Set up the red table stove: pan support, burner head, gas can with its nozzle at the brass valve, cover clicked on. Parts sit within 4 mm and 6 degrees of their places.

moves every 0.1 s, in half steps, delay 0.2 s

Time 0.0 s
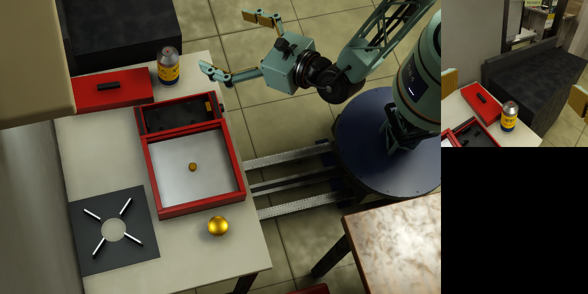C567 R520831462424537553557500582176e635698452

hold
R496508489
R488520471498500496488
R480536448498500493500
R474546432498500493484
R469554420497498492500
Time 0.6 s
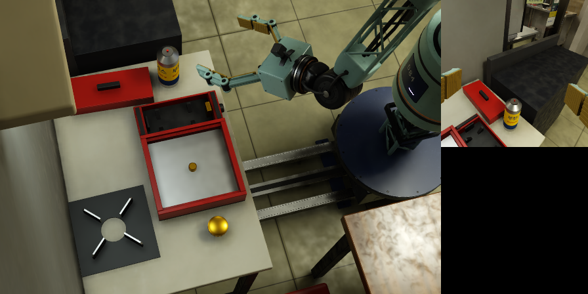C567 R518833458424539553557500582164e633699450

R468556419497498492482
R469554417495498490500
R469556414495496490482
R469554417494496492500
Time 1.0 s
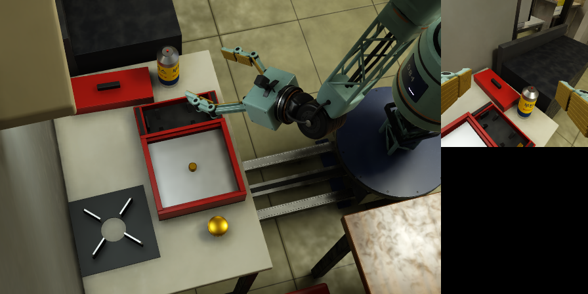C567 R511845441427544553558497582138e625708439

R469554414492496493482
R469554414492494493500
R470554416494494492482
R470552416494494492500
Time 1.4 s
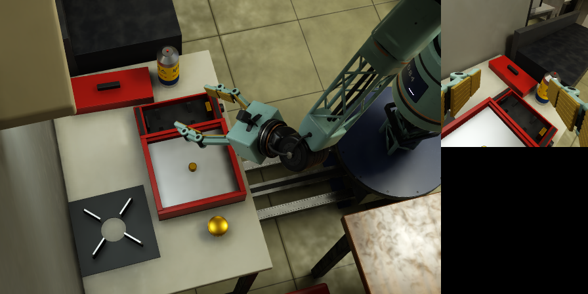C567 R505857423431551551557496582111e618719427

R467552416492494493483
R467554416492496493500
R467554416492494493482
R469554414493494496500
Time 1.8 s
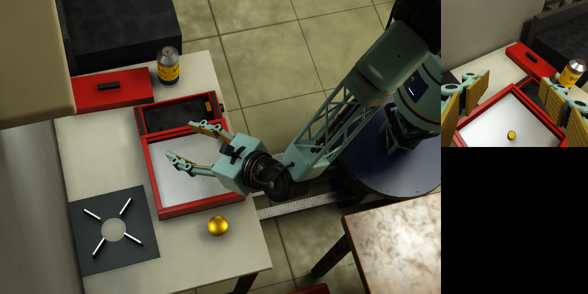C567 R498869404433556549556495583085e613731417

R469552417493494496482
R467554416493494496500
R466554417491494495494
R466556417491492495500
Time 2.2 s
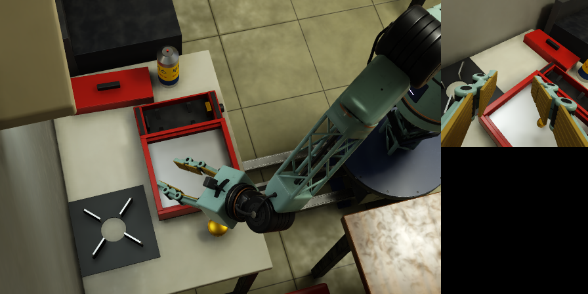C567 R491881386436561546555495583058e607745407

R465556419493492496500
R465558422493492496500
R464560420490492496500
R463560427490492496500
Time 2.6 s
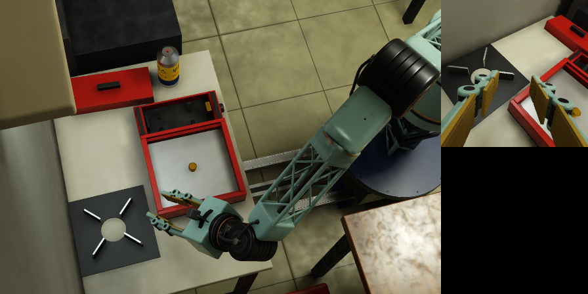C567 R484893368438567542553496585056e602760398

R463560436491494498500
R466556451493494499500
R471544472493494499500
R479526490
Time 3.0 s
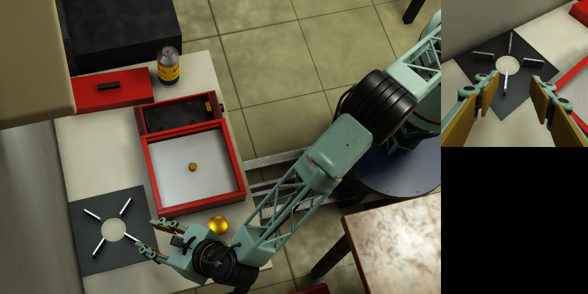C567 R477906352441571537551498586056e597779391

R490510499
hold
hold
hold
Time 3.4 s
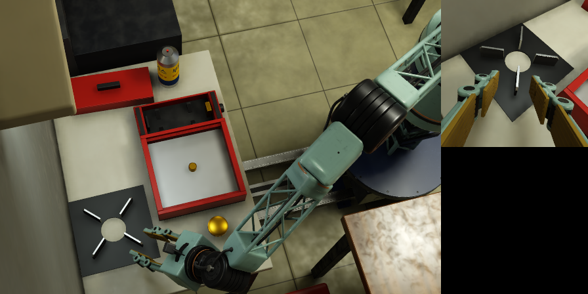C567 R473912350440572535550499587056e594786390

hold
R491514508
R483530517500500500484
R476546524
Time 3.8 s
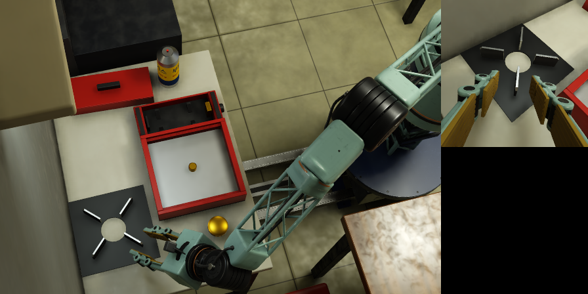C567 R473912350440572534549500587056e594785390

R476548524499498502473
R477544520
R478538516499500502483
R481532510500500500500
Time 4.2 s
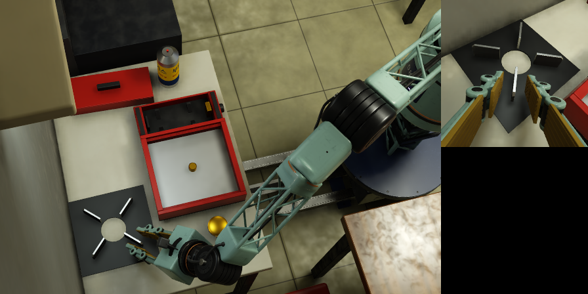C567 R468921355440572534549500587033e590791392

R485524508
R493514505
hold
hold
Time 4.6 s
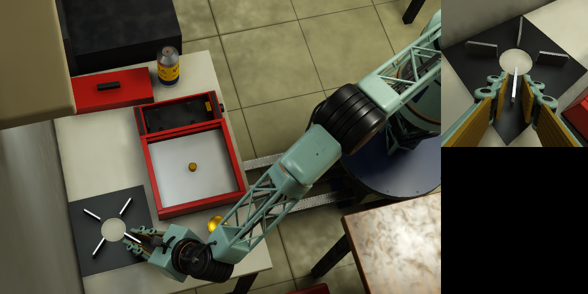C567 R464927358440572534549500587024e587797393

R500500500500500500477
R500500500
hold
hold
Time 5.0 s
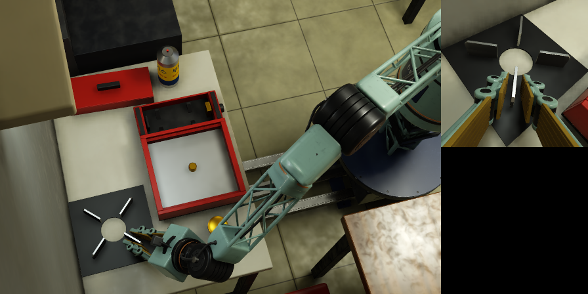C567 R464928358440572534549500587024e586798393

hold
hold
hold
hold
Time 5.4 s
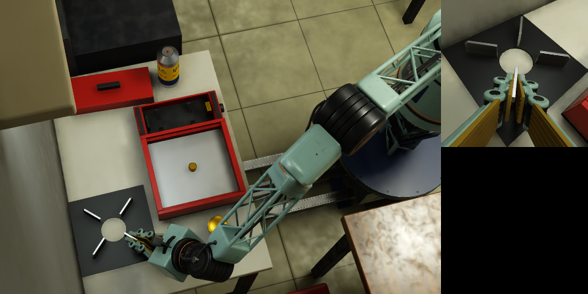C567 R464927358440572534549500587004e586798393

R500480500
R500454500
R502424501499500502500
R508412507
R531414525
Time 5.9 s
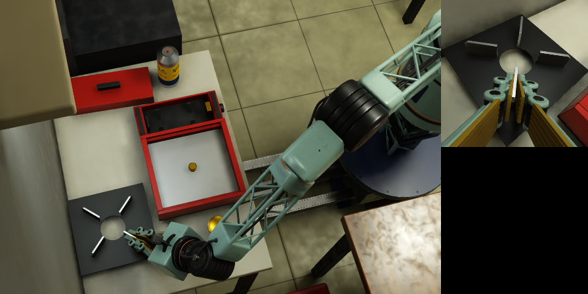C567 R465921358439572533549500587004e587794394

R554426545
R571444559
R579458564
R581470568
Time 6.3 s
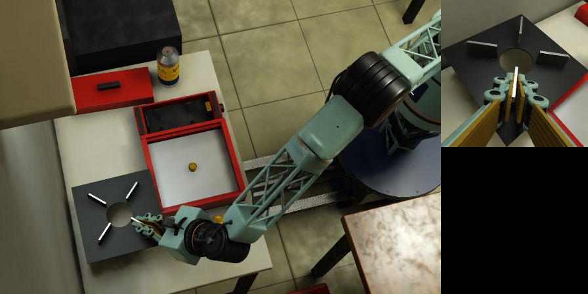C567 R473904364437571531547503588004e593773399

R584476571
R583482572
R584486571
R584492571
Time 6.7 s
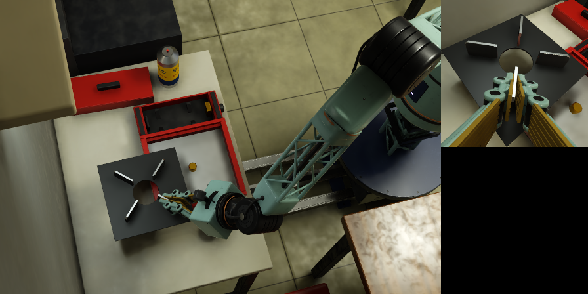C567 R491898379437571531547503588004e601752405

R584498571504506498500
R580506570
R574516565504506495500
R554526547504506495500
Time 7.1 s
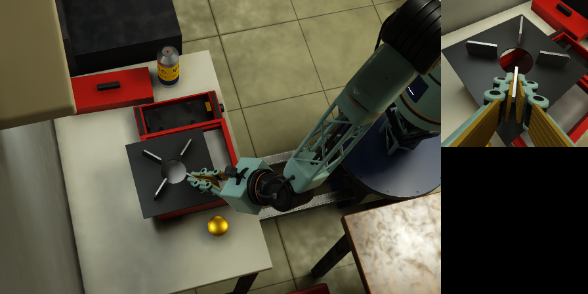C567 R509897394437571532548503588004e609739411

R533530529
R515520513
R503508505
hold
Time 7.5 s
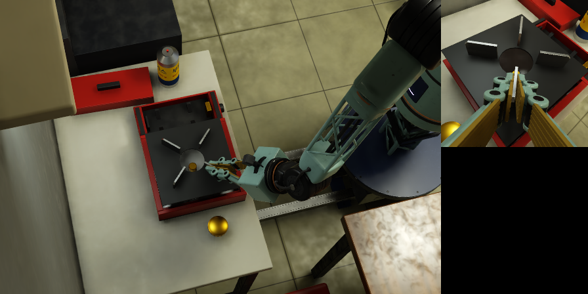C567 R520902403439572534549501587004e611736412

hold
R503516500
R503532500
R500538500
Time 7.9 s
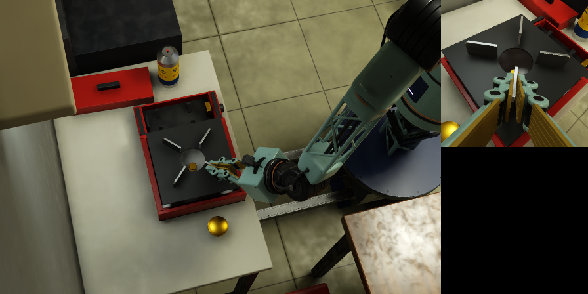C567 R520903403440572534550501587004e610737412

R500532500
R500526500
R500520500
R500514500
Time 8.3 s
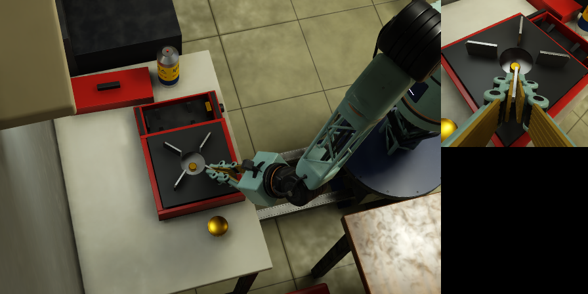C567 R520910403440572534550500587004e608742409

R503514500502500501500
hold
R501504498
R500504500
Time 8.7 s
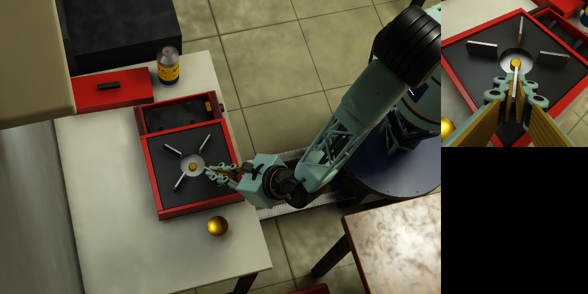C567 R520914403439572535550500587004e606745407

hold
R500506500498500499524
hold
hold
hold
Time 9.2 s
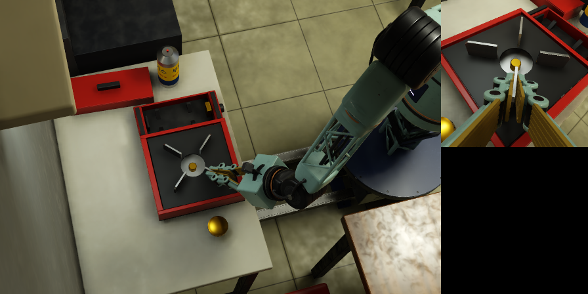C567 R520914403439571535550500587004e606746407

R500498500
hold
hold
hold
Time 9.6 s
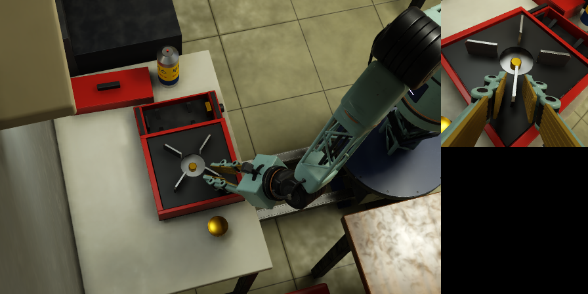C567 R520914403440572535550500587030e606746407

R505482497
R514462491
R520450477497500495500
R521450460495500488530
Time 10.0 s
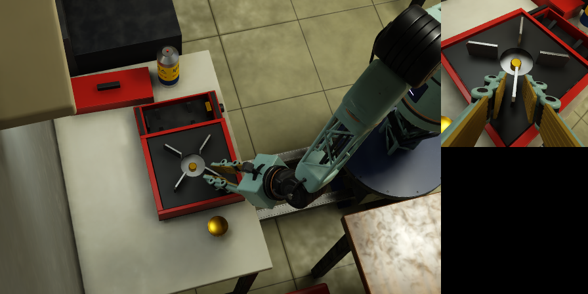C567 R521912402440572535550500587030e607745407

R520460438493502481500
R517472417489502477540
R512488407486500474540
R511494406484498476540
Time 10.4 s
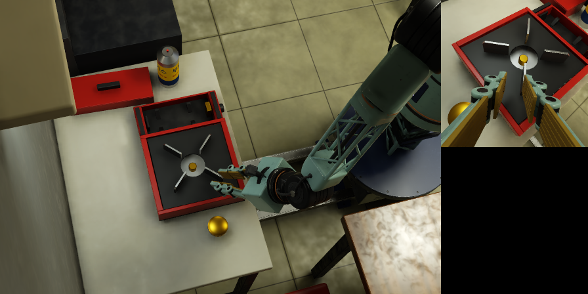C567 R525902392447579531550499586030e614736409

R508504409484498476540
R506514417483498477540
R500522439485498481538
R497524460488498487500
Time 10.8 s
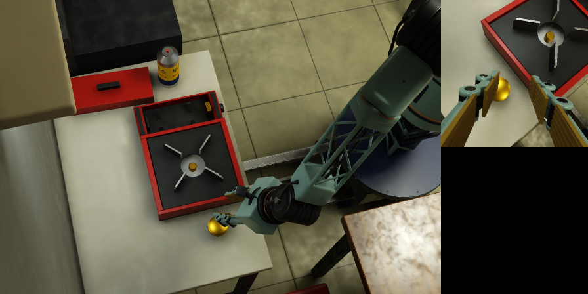C567 R528902372462589523550499586062e614736408

R497516482491498492500
R498506496
hold
hold
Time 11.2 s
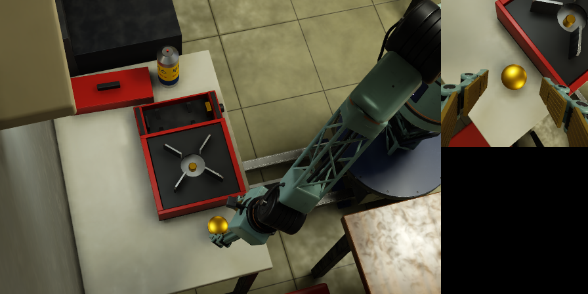C567 R528905365470594518550500587092e611740407

hold
hold
R496518502
R492536506501500498492
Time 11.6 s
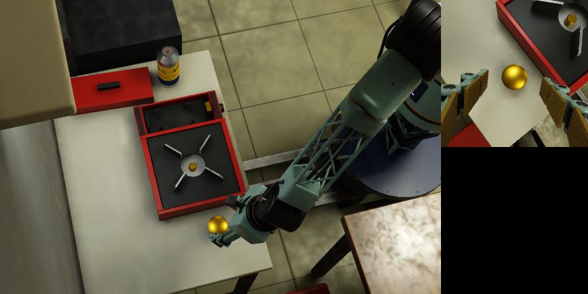C567 R527905365470594517549501587092e611740408

R488552508
R488554508500500500487
R489548506
R490540505500498500484
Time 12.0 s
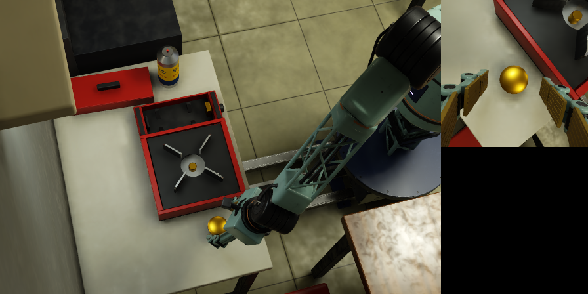C567 R525914367471594517550499587092e607745406

R493530505
R493528505
R497516503499500502500
R499504502
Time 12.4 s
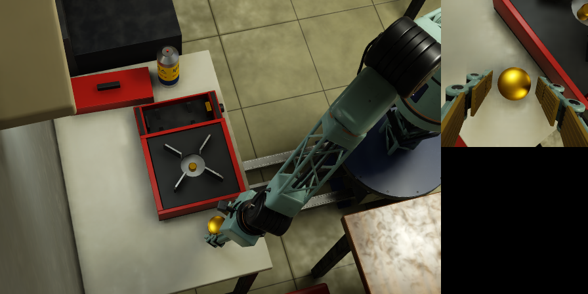C567 R524922368471594517549499587076e603751404

hold
R498500499500500500477
hold
hold
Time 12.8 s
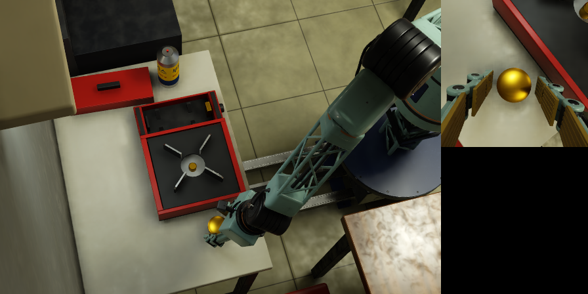C567 R523923368470594517549500587076e603752404

hold
hold
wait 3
R500480500
R500458503500498500500
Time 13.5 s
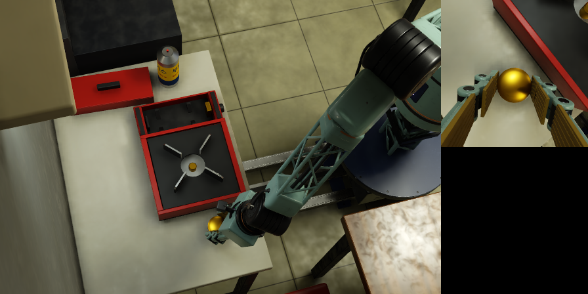C567 R523923368470594517549500587057e602752404

R498436509498488499500
R491428519500476497500
R484422536500470497500
R477422554500468497500
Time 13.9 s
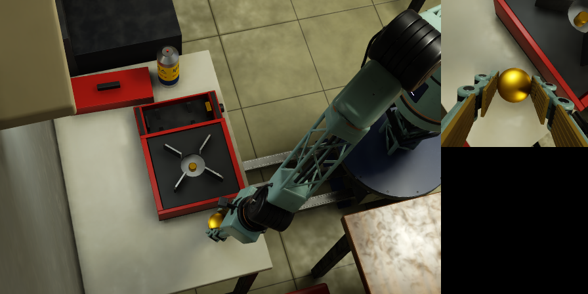C567 R523916369469594515545500589057e605746407

R471434570500466497500
R467444577500466497500
R463458582498466499500
R462468586500466500500
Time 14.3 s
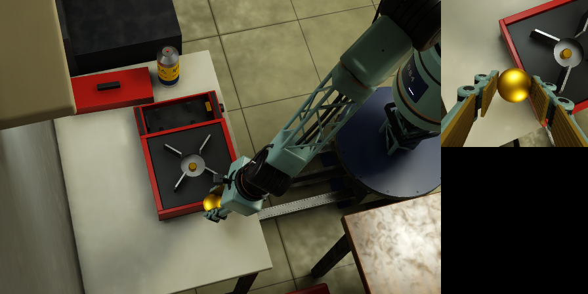C567 R518899379467594507522500598057e607731422

R462482586500468500500
R464492583502470501500
R467510574503472503500
R473524564503474503500
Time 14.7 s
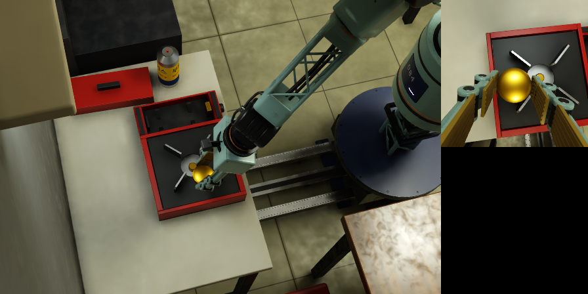C567 R510892398467594497496501600057e604723440

R483534541502480501500
R490530521502486501500
R496518507
R500506503503498500500
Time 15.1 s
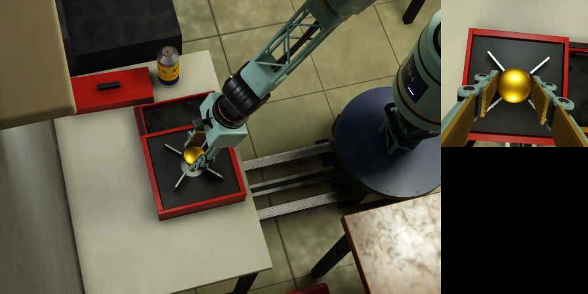C567 R505897411467594492477501597057e598724449

hold
hold
R498524499
R498544499497498500500
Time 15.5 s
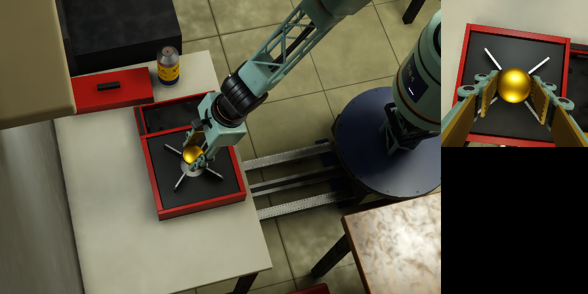C567 R504899412467594492474499597057e597725449

R497552497
R500540500
R503532500
R500526500
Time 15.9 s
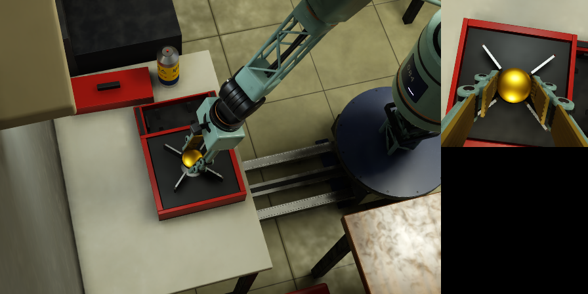C567 R504907412467594491473500596057e593730448

R502524501
R500524500
R500514500
hold
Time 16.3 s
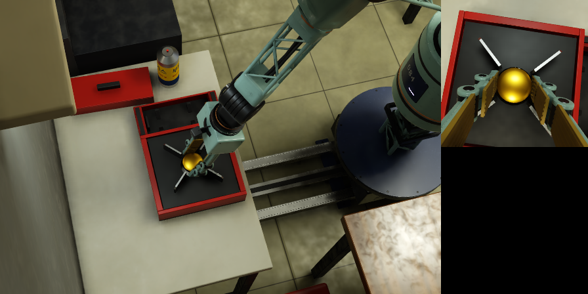C567 R504913412467594490473500596057e589734447

hold
R500502500500500500513
hold
hold
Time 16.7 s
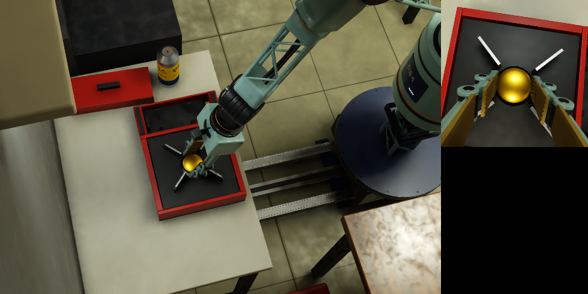C567 R504915412467594490473501596057e589735446

hold
hold
hold
R503480500
R506458502
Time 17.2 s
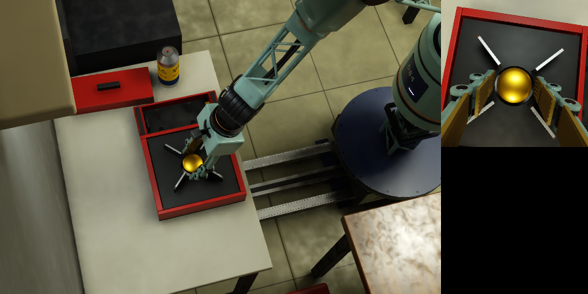C567 R504915412467594490473500596070e589735446

R510442506502502501500
R511444509504506501503
R510452519507512501500
R509460532509518502507
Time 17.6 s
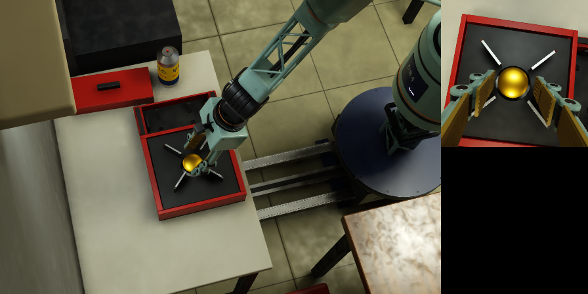C567 R506906413466594491474500597070e593730448

R509472545512520505500
R509480550516522506505
R508486552517522507500
R508492555518522510505
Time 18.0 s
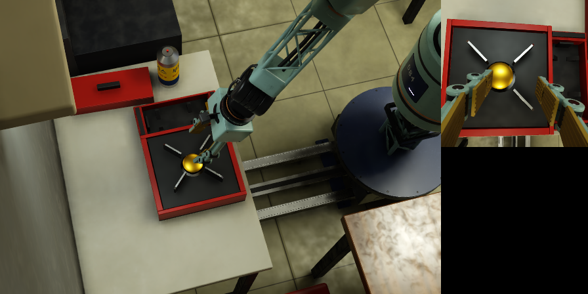C567 R508898421463593502487493599080e599723449

R507498556518522513500
R504502556520524517505
R505506558521524521500
R505506558521522524505
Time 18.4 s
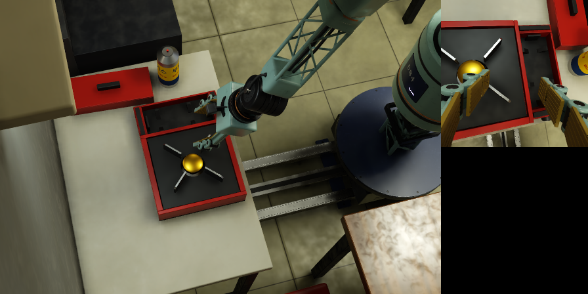C567 R509896433458589518504482598090e602722447

R504508556520520526500
R501508557519520530505
R502512558518518531500
R502512555516514533503
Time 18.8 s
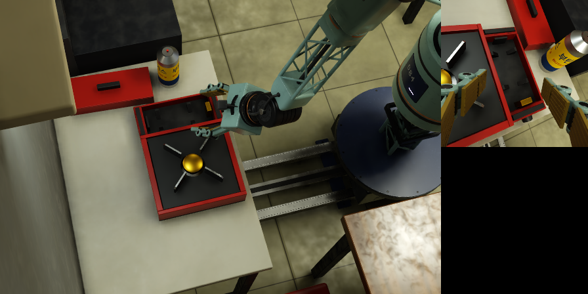C567 R510897445447577536523472593101e601725442

R499514555514512536500
R499516555511510539500
R499518555508508539500
R497518556507506538500
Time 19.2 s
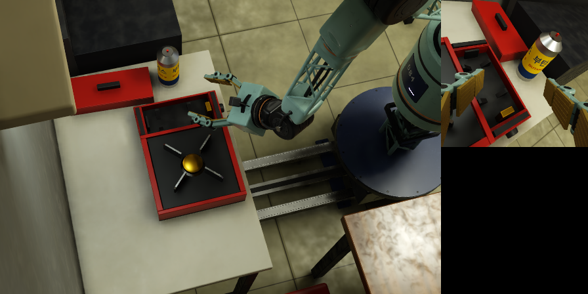C567 R511899457435559547539472588106e595734435

R494520556504504538500
R492522554500502540500
R488524548498500538500
R484524542497498534500
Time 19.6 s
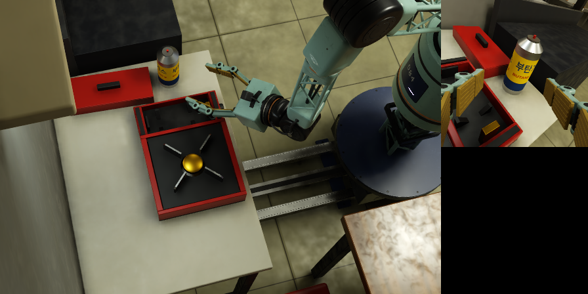C567 R509903469423539551548483586106e584750431

R486520531496498529500
R489514519496498520500
R495510509498498511500
hold
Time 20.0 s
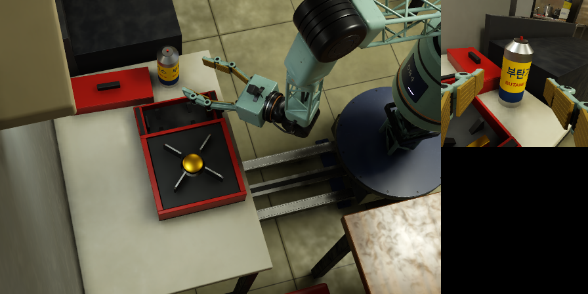C567 R506907477415523548549498587106e572768433

hold
hold
R481506513
R462512522501500498490
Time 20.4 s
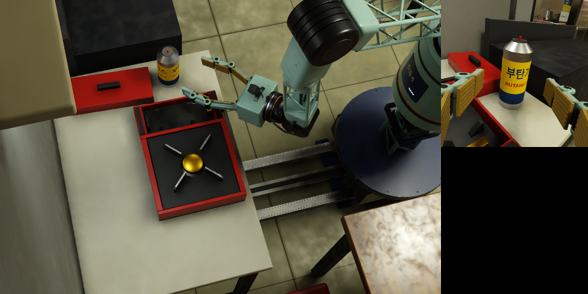C567 R506908478414521547548500588106e570772433

R445520532
R440520532500500500482
R444520531
R454516526500500500491
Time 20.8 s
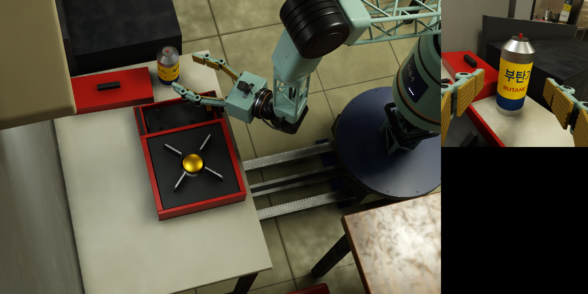C567 R497911483415521548549499587099e566775439

R465512522
R471512517
R484506510
hold
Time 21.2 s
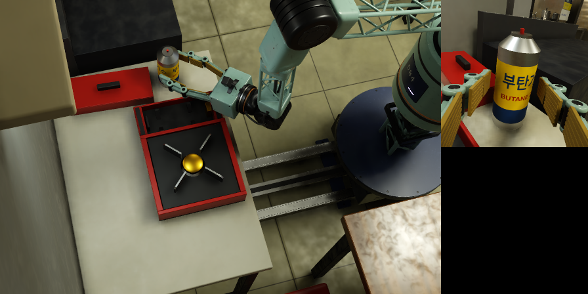C567 R488914488415520549550499586084e561779446

hold
R500500500498500499460
R500500500500500500460
R500500500500500500460
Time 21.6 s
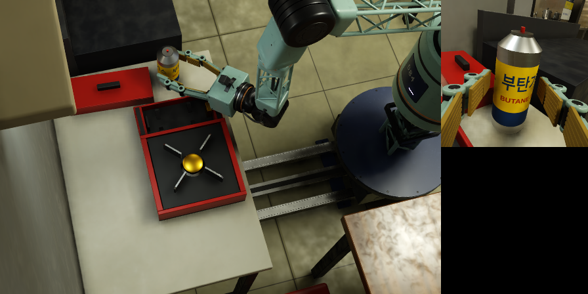C567 R486915489415521549550499587084e560779448

R500500500500500500460
R500498500500500500460
R500498500500500500490
R500498500500500500490
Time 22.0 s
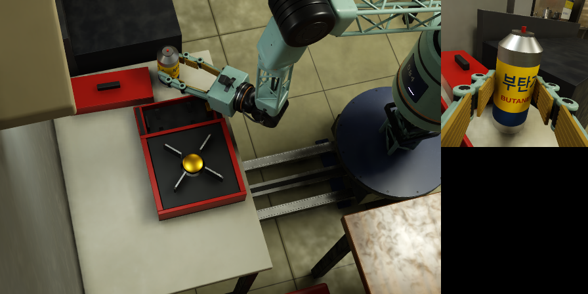C567 R486915489415521549550499587065e560779449

R500500500500500500490
hold
hold
hold
hold
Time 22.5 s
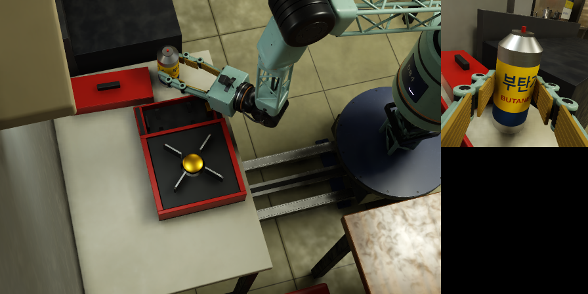C567 R486915489415521549550499587064e560779449

R500480500
R500462500497502500500
R500458500492512501500
R501470498487524499500
R501476496483530501500
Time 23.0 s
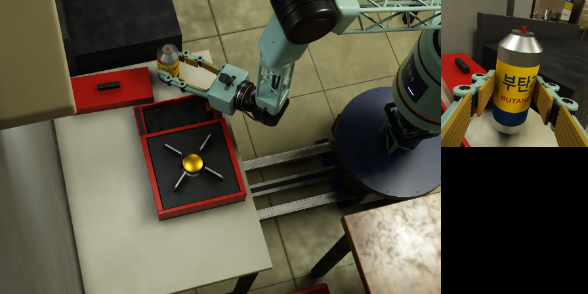C567 R486911489415521549550500587064e562775449

R502478494480530501500
R502478491477530501500
R501480490475528502500
R501480487475526502500
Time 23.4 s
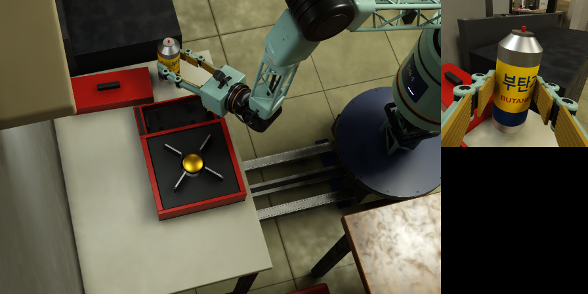C567 R486905489426527562566510574064e568766444

R503482487475526502500
R503482484473524503500
R502484486473524503500
R502486486473524503500
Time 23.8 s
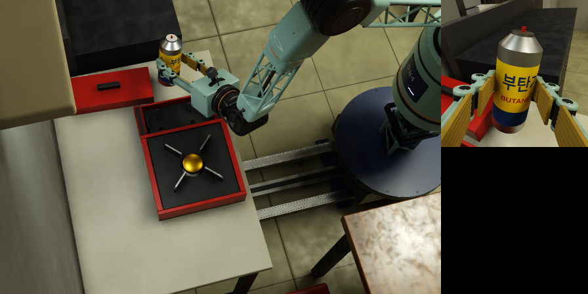C567 R487901486440539570580523555064e574757443

R502488483473524503500
R502488483473522503500
R503488481472522502500
R503492481470522503500
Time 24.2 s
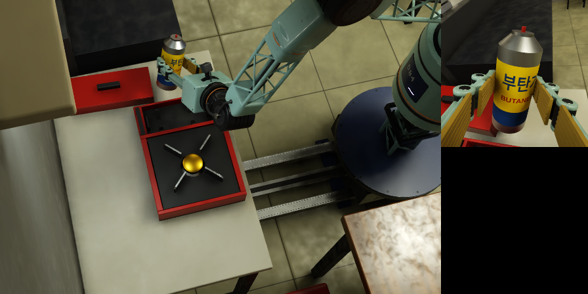C567 R487899483453552571588534533064e578750444

R502492480470524503500
R502494480472524502500
R503496479470522501500
R504496480472522502500
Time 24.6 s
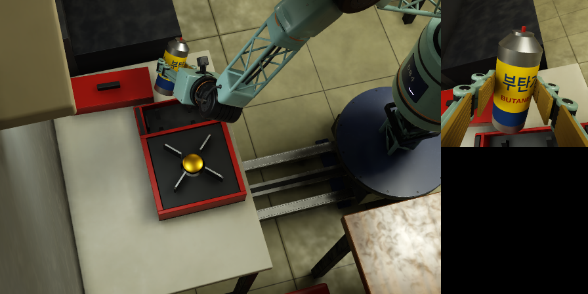C567 R488897479464566566591541508064e580744448

R503496481472522502500
R503498481470522501500
R503498481469522502500
R504500480469522502500
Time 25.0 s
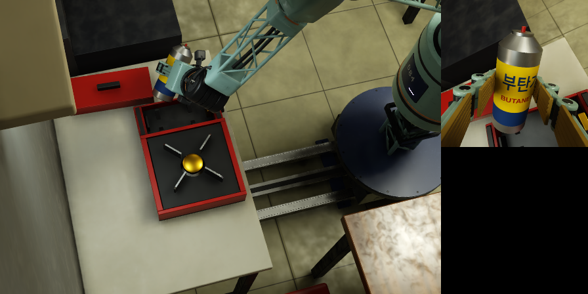C567 R489897474474579556590541484064e582740453

R503502479470522501500
R503504479470522501500
R503502481470524501500
R505504483470524501500
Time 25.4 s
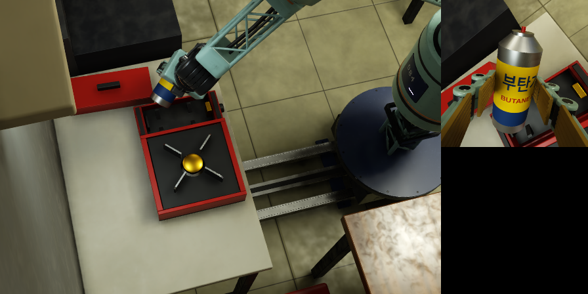C567 R489897469481589541584536460064e583736460

R504504480469524499500
R503506481470524501500
R505508483470524501500
R505510483470524501500
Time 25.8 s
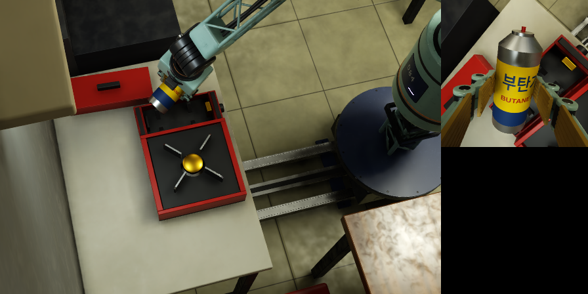C567 R490898464487596524574526438064e582734466

R505510483470524501500
R506512484473524500500
R505514486473526500500
R505518486473528500500
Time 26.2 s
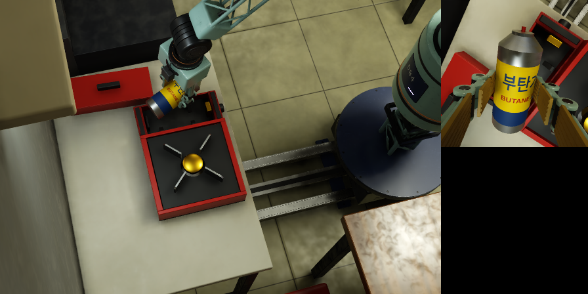C567 R490900460488599505561511422064e582733473

R505520488474528499500
R505520491477528499500
R504518493479526500500
R505516497484520500500
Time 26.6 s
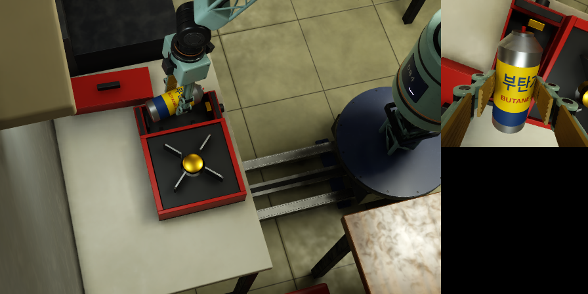C567 R490903457487599489543496410064e580733479

R504512501490514499500
R503508500496508499500
hold
hold
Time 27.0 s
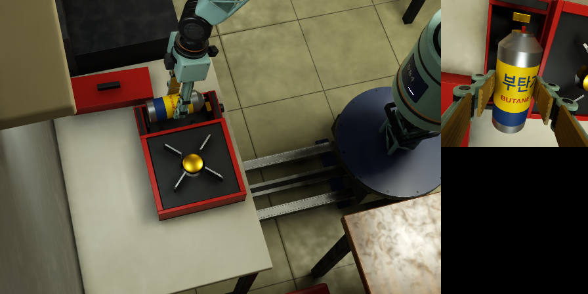C567 R491907455484597480528485405064e579734482

hold
R504516501499500502500
R507536501
R504540501
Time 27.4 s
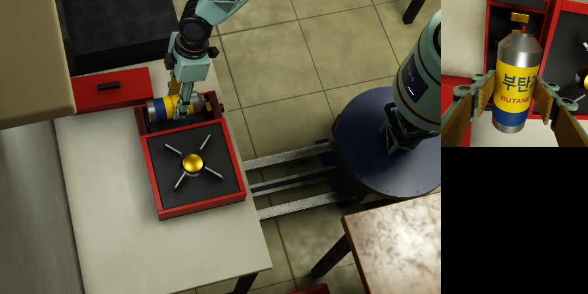C567 R491907455484597480527485405064e579734482

R502530501
R499524502
R496522499
R496518499
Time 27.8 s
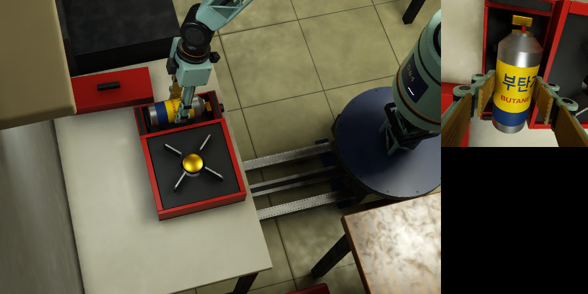C567 R492915456484596479527484405064e575739482

R500518500
R502520501
R502518501
R500508500
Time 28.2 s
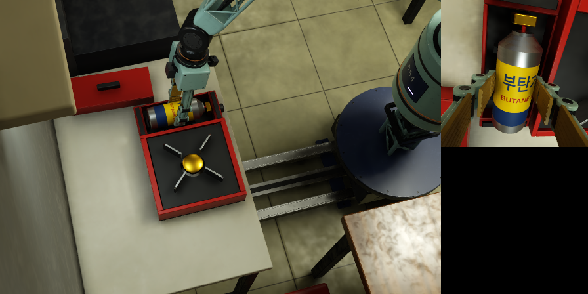C567 R491920455484597479527484405064e573742482

hold
R500498500
hold
R500500500498500499510
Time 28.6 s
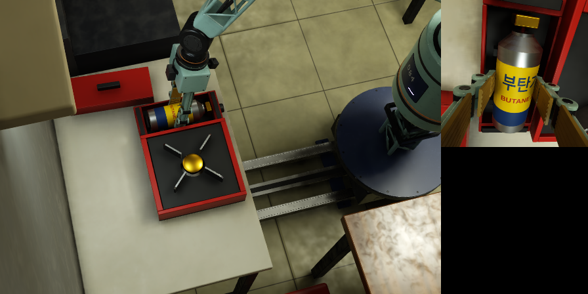C567 R491922455484597479527484405064e572744482

R500500500498500499504
R500500500500500500500
R501500498
R501502498
hold
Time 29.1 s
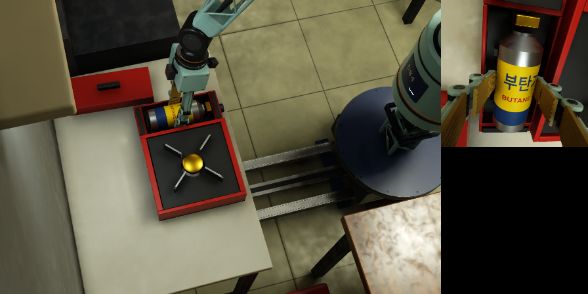C567 R491922456484596479527484405072e572744482

hold
hold
R503482503
R503460505500500500500
R499436510503502505500
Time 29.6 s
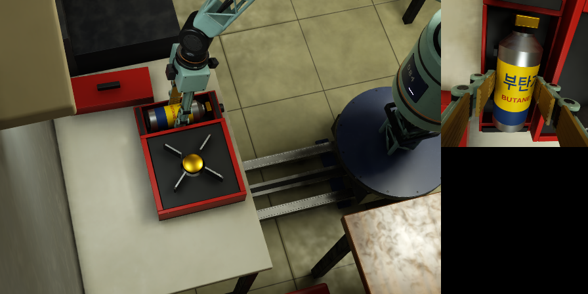C567 R491922456484596479527484405068e572744482

R490430518509504511497
R465436531513508519500
R442448539514510526496
R441470534511508523500
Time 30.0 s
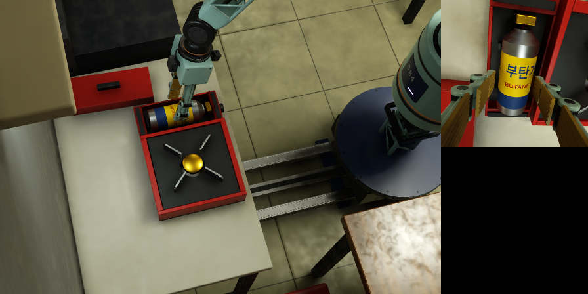C567 R491910458479596482526488404067e578735482

R452480524508504521500
R458488524507504519500
R458490524505504518497
R442488529503504524500
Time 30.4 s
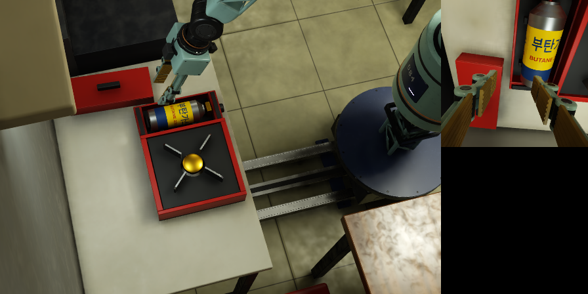C567 R479902465463593491522499402063e582731482

R422488541499504531500
R425494540498502530500
R441500531496500523500
R455504521494498516500
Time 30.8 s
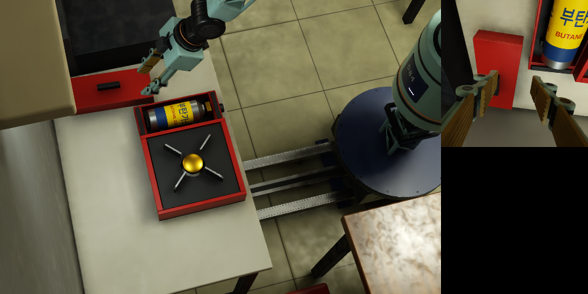C567 R466899471448585494519504402060e580732484

R459504520494498516500
R459508517492498515500
R461516511491496513500
R471516509492496509500
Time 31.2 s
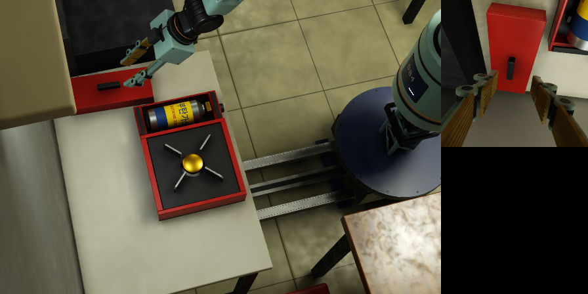C567 R455900477438578491519503402060e576737490

R486510504
hold
hold
hold
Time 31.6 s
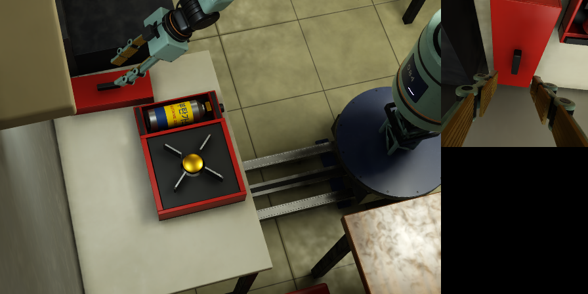C567 R449902478434573485521500402060e572742493

R490516499
R480532496500500500487
R471546493
R470546495500500503479
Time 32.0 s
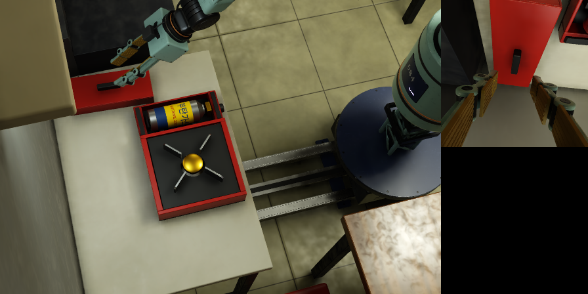C567 R449903478433573485521500402060e571744493

R473544495
R477538496502500501490
R483528495
R484524497
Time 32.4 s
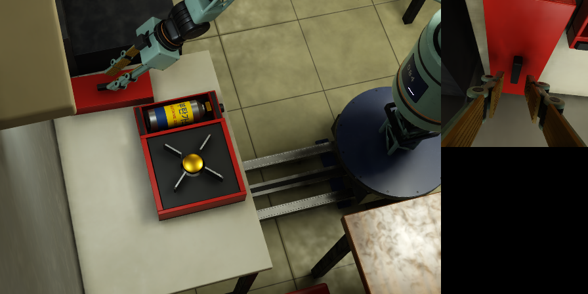C567 R442913477433573485521500402039e564753492

R491514498
hold
hold
R500500500499500502466
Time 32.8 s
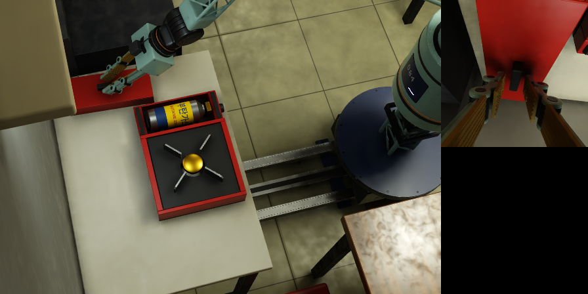C567 R439918476433573486521500402034e561759492

R500500500
hold
hold
hold
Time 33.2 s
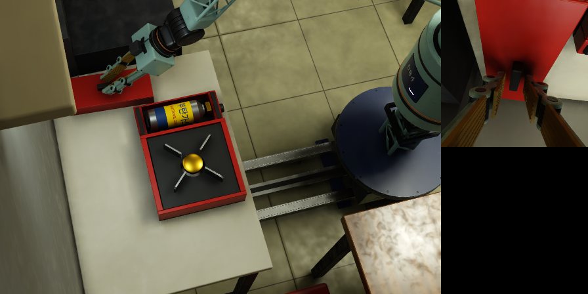C567 R439918476433573485521500402030e561759492

hold
hold
hold
R500480500
R503458500
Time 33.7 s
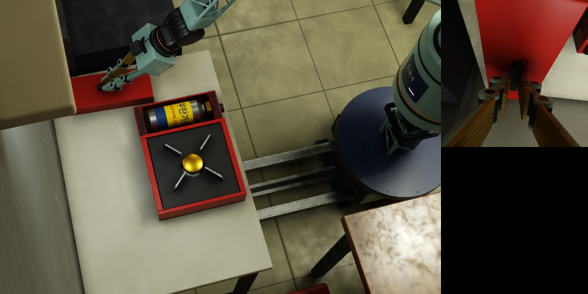C567 R439918476433573485521500402015e561759492

R515436495
R529426488502500501500
R551424481
R569432476501498498500
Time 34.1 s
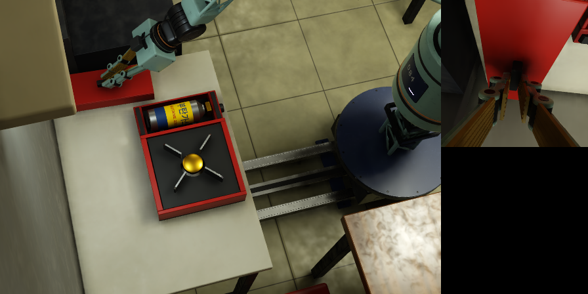C567 R440910476433572485521500402015e565752492

R580442472500496497500
R587452467
R590462464500496497500
R594470463500496497500
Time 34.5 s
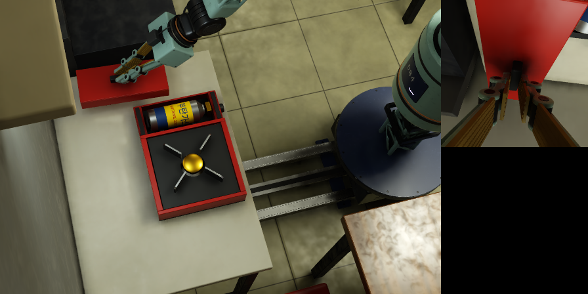C567 R454895471432572485522501402015e577736489

R595476464497496497500
R597484462497496497500
R593500464500494497500
R584514467
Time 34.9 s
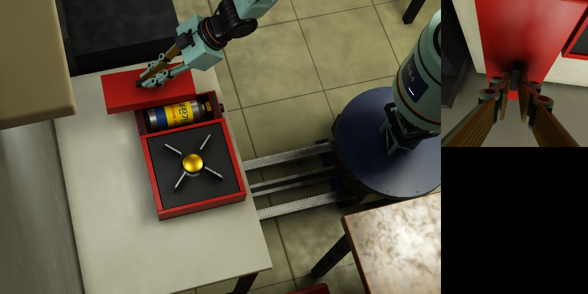C567 R474888464432571484524501403015e588724484

R558526476
R533530486
R514524493
hold
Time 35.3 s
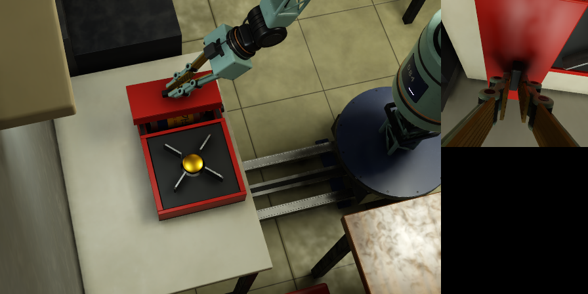C567 R492890457432571483526501403015e593720480

hold
hold
R499520502
R497540503
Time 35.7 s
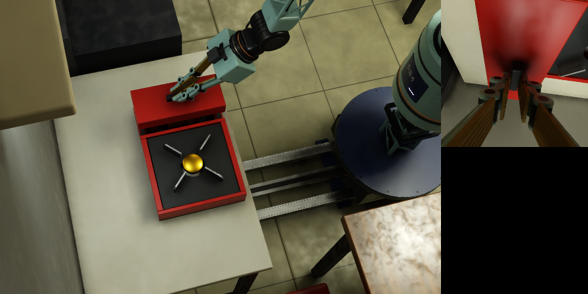C567 R493893456433572482526500403015e591721479

R497546503500498500500
R502538501
R503530500
R500528497
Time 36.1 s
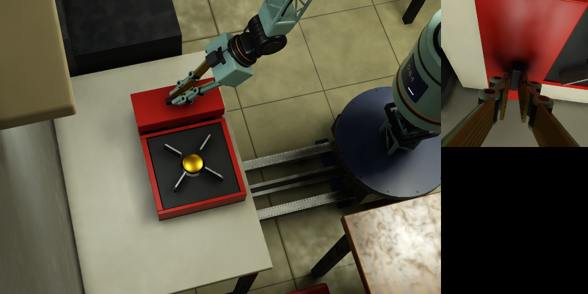C567 R493900457434572482527500404015e586726479

R501522498
R500518497
R501514498
R500514500
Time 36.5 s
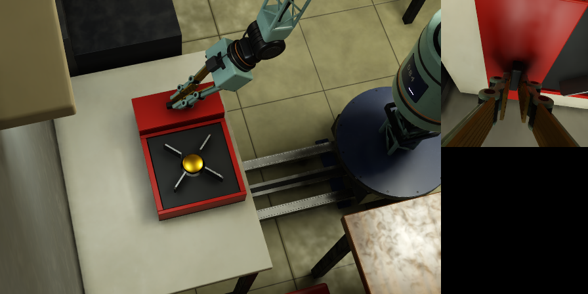C567 R493906457434573481527500404015e582731478

R500516500
R500518500
R500524500
R500528500500500497500
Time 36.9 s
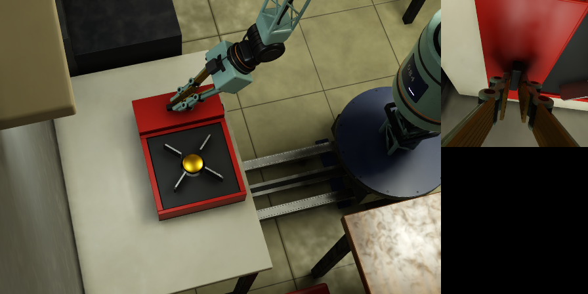C567 R493908456433572481527500404015e580733477

R499528502
hold
hold
R499516502
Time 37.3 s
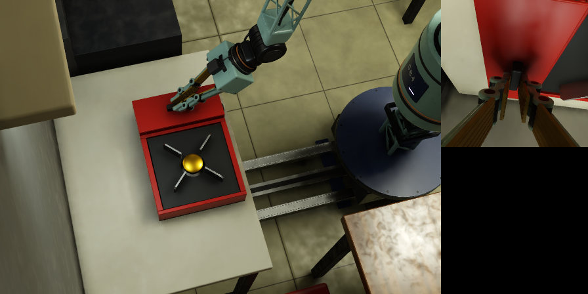C567 R493908456432571481527499404015e580734478

R499506502
R499500502
R499496502
R500494500
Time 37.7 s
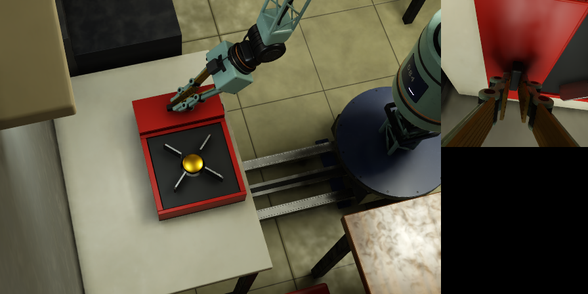C567 R493908456433572481527500404015e580734478

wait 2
R499498502500500500525
hold
R499500502
hold
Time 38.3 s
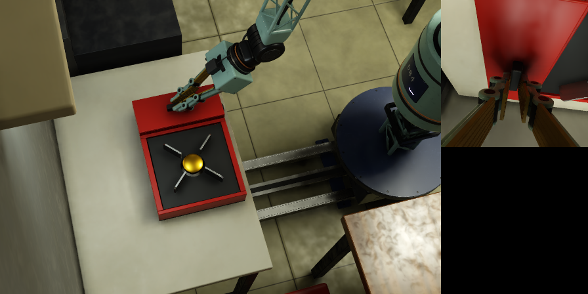C567 R493908456434573481527500404015e580733478

hold
hold
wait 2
R511478502500500500506
R522454506500500500528
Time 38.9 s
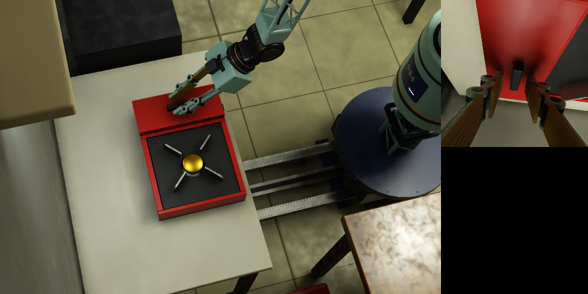C567 R493908456434573481527500404040e580733478

R532428509
R533416511501500498537
R536412510
R536414510500500500519
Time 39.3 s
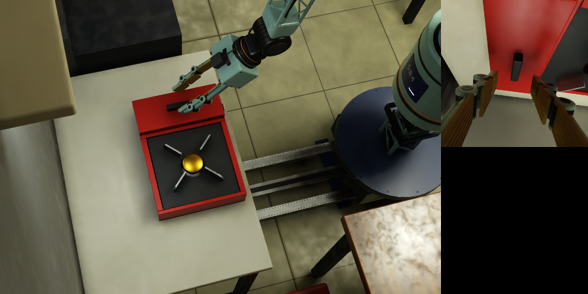C567 R497899458433572481527500404067e587725479

R530432508
R522452506
R509478502500500497500
R502494501
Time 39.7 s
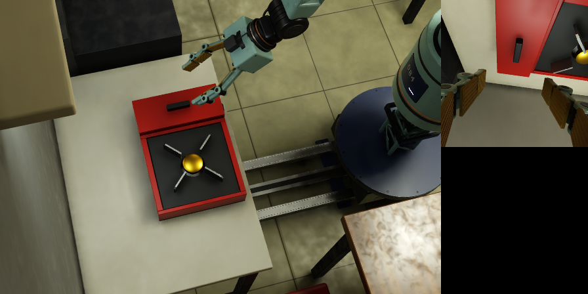C567 R505881460433572481527500404100e603711482

hold
hold
hold
hold
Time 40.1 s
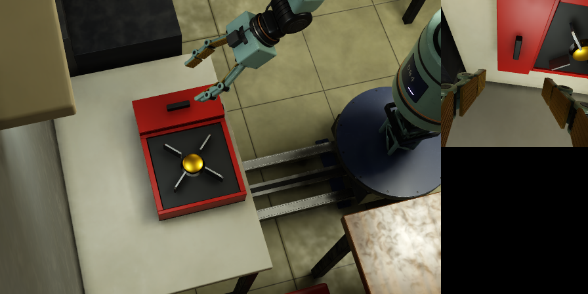C567 R506879460434573481527500404100e606708483

hold
hold
hold
hold
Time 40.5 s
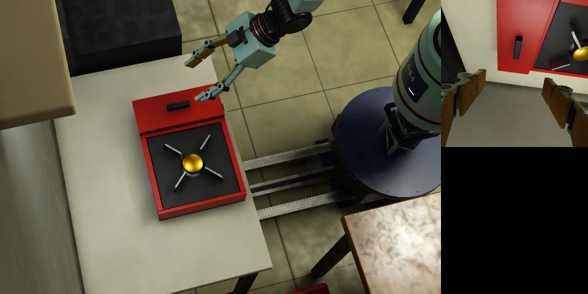C567 R506879460434573481527500404100e606708483

hold
hold
hold
hold
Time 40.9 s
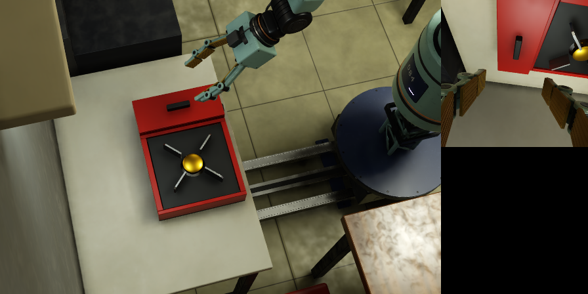C567 R506879460434573481527500404100e606708483

done
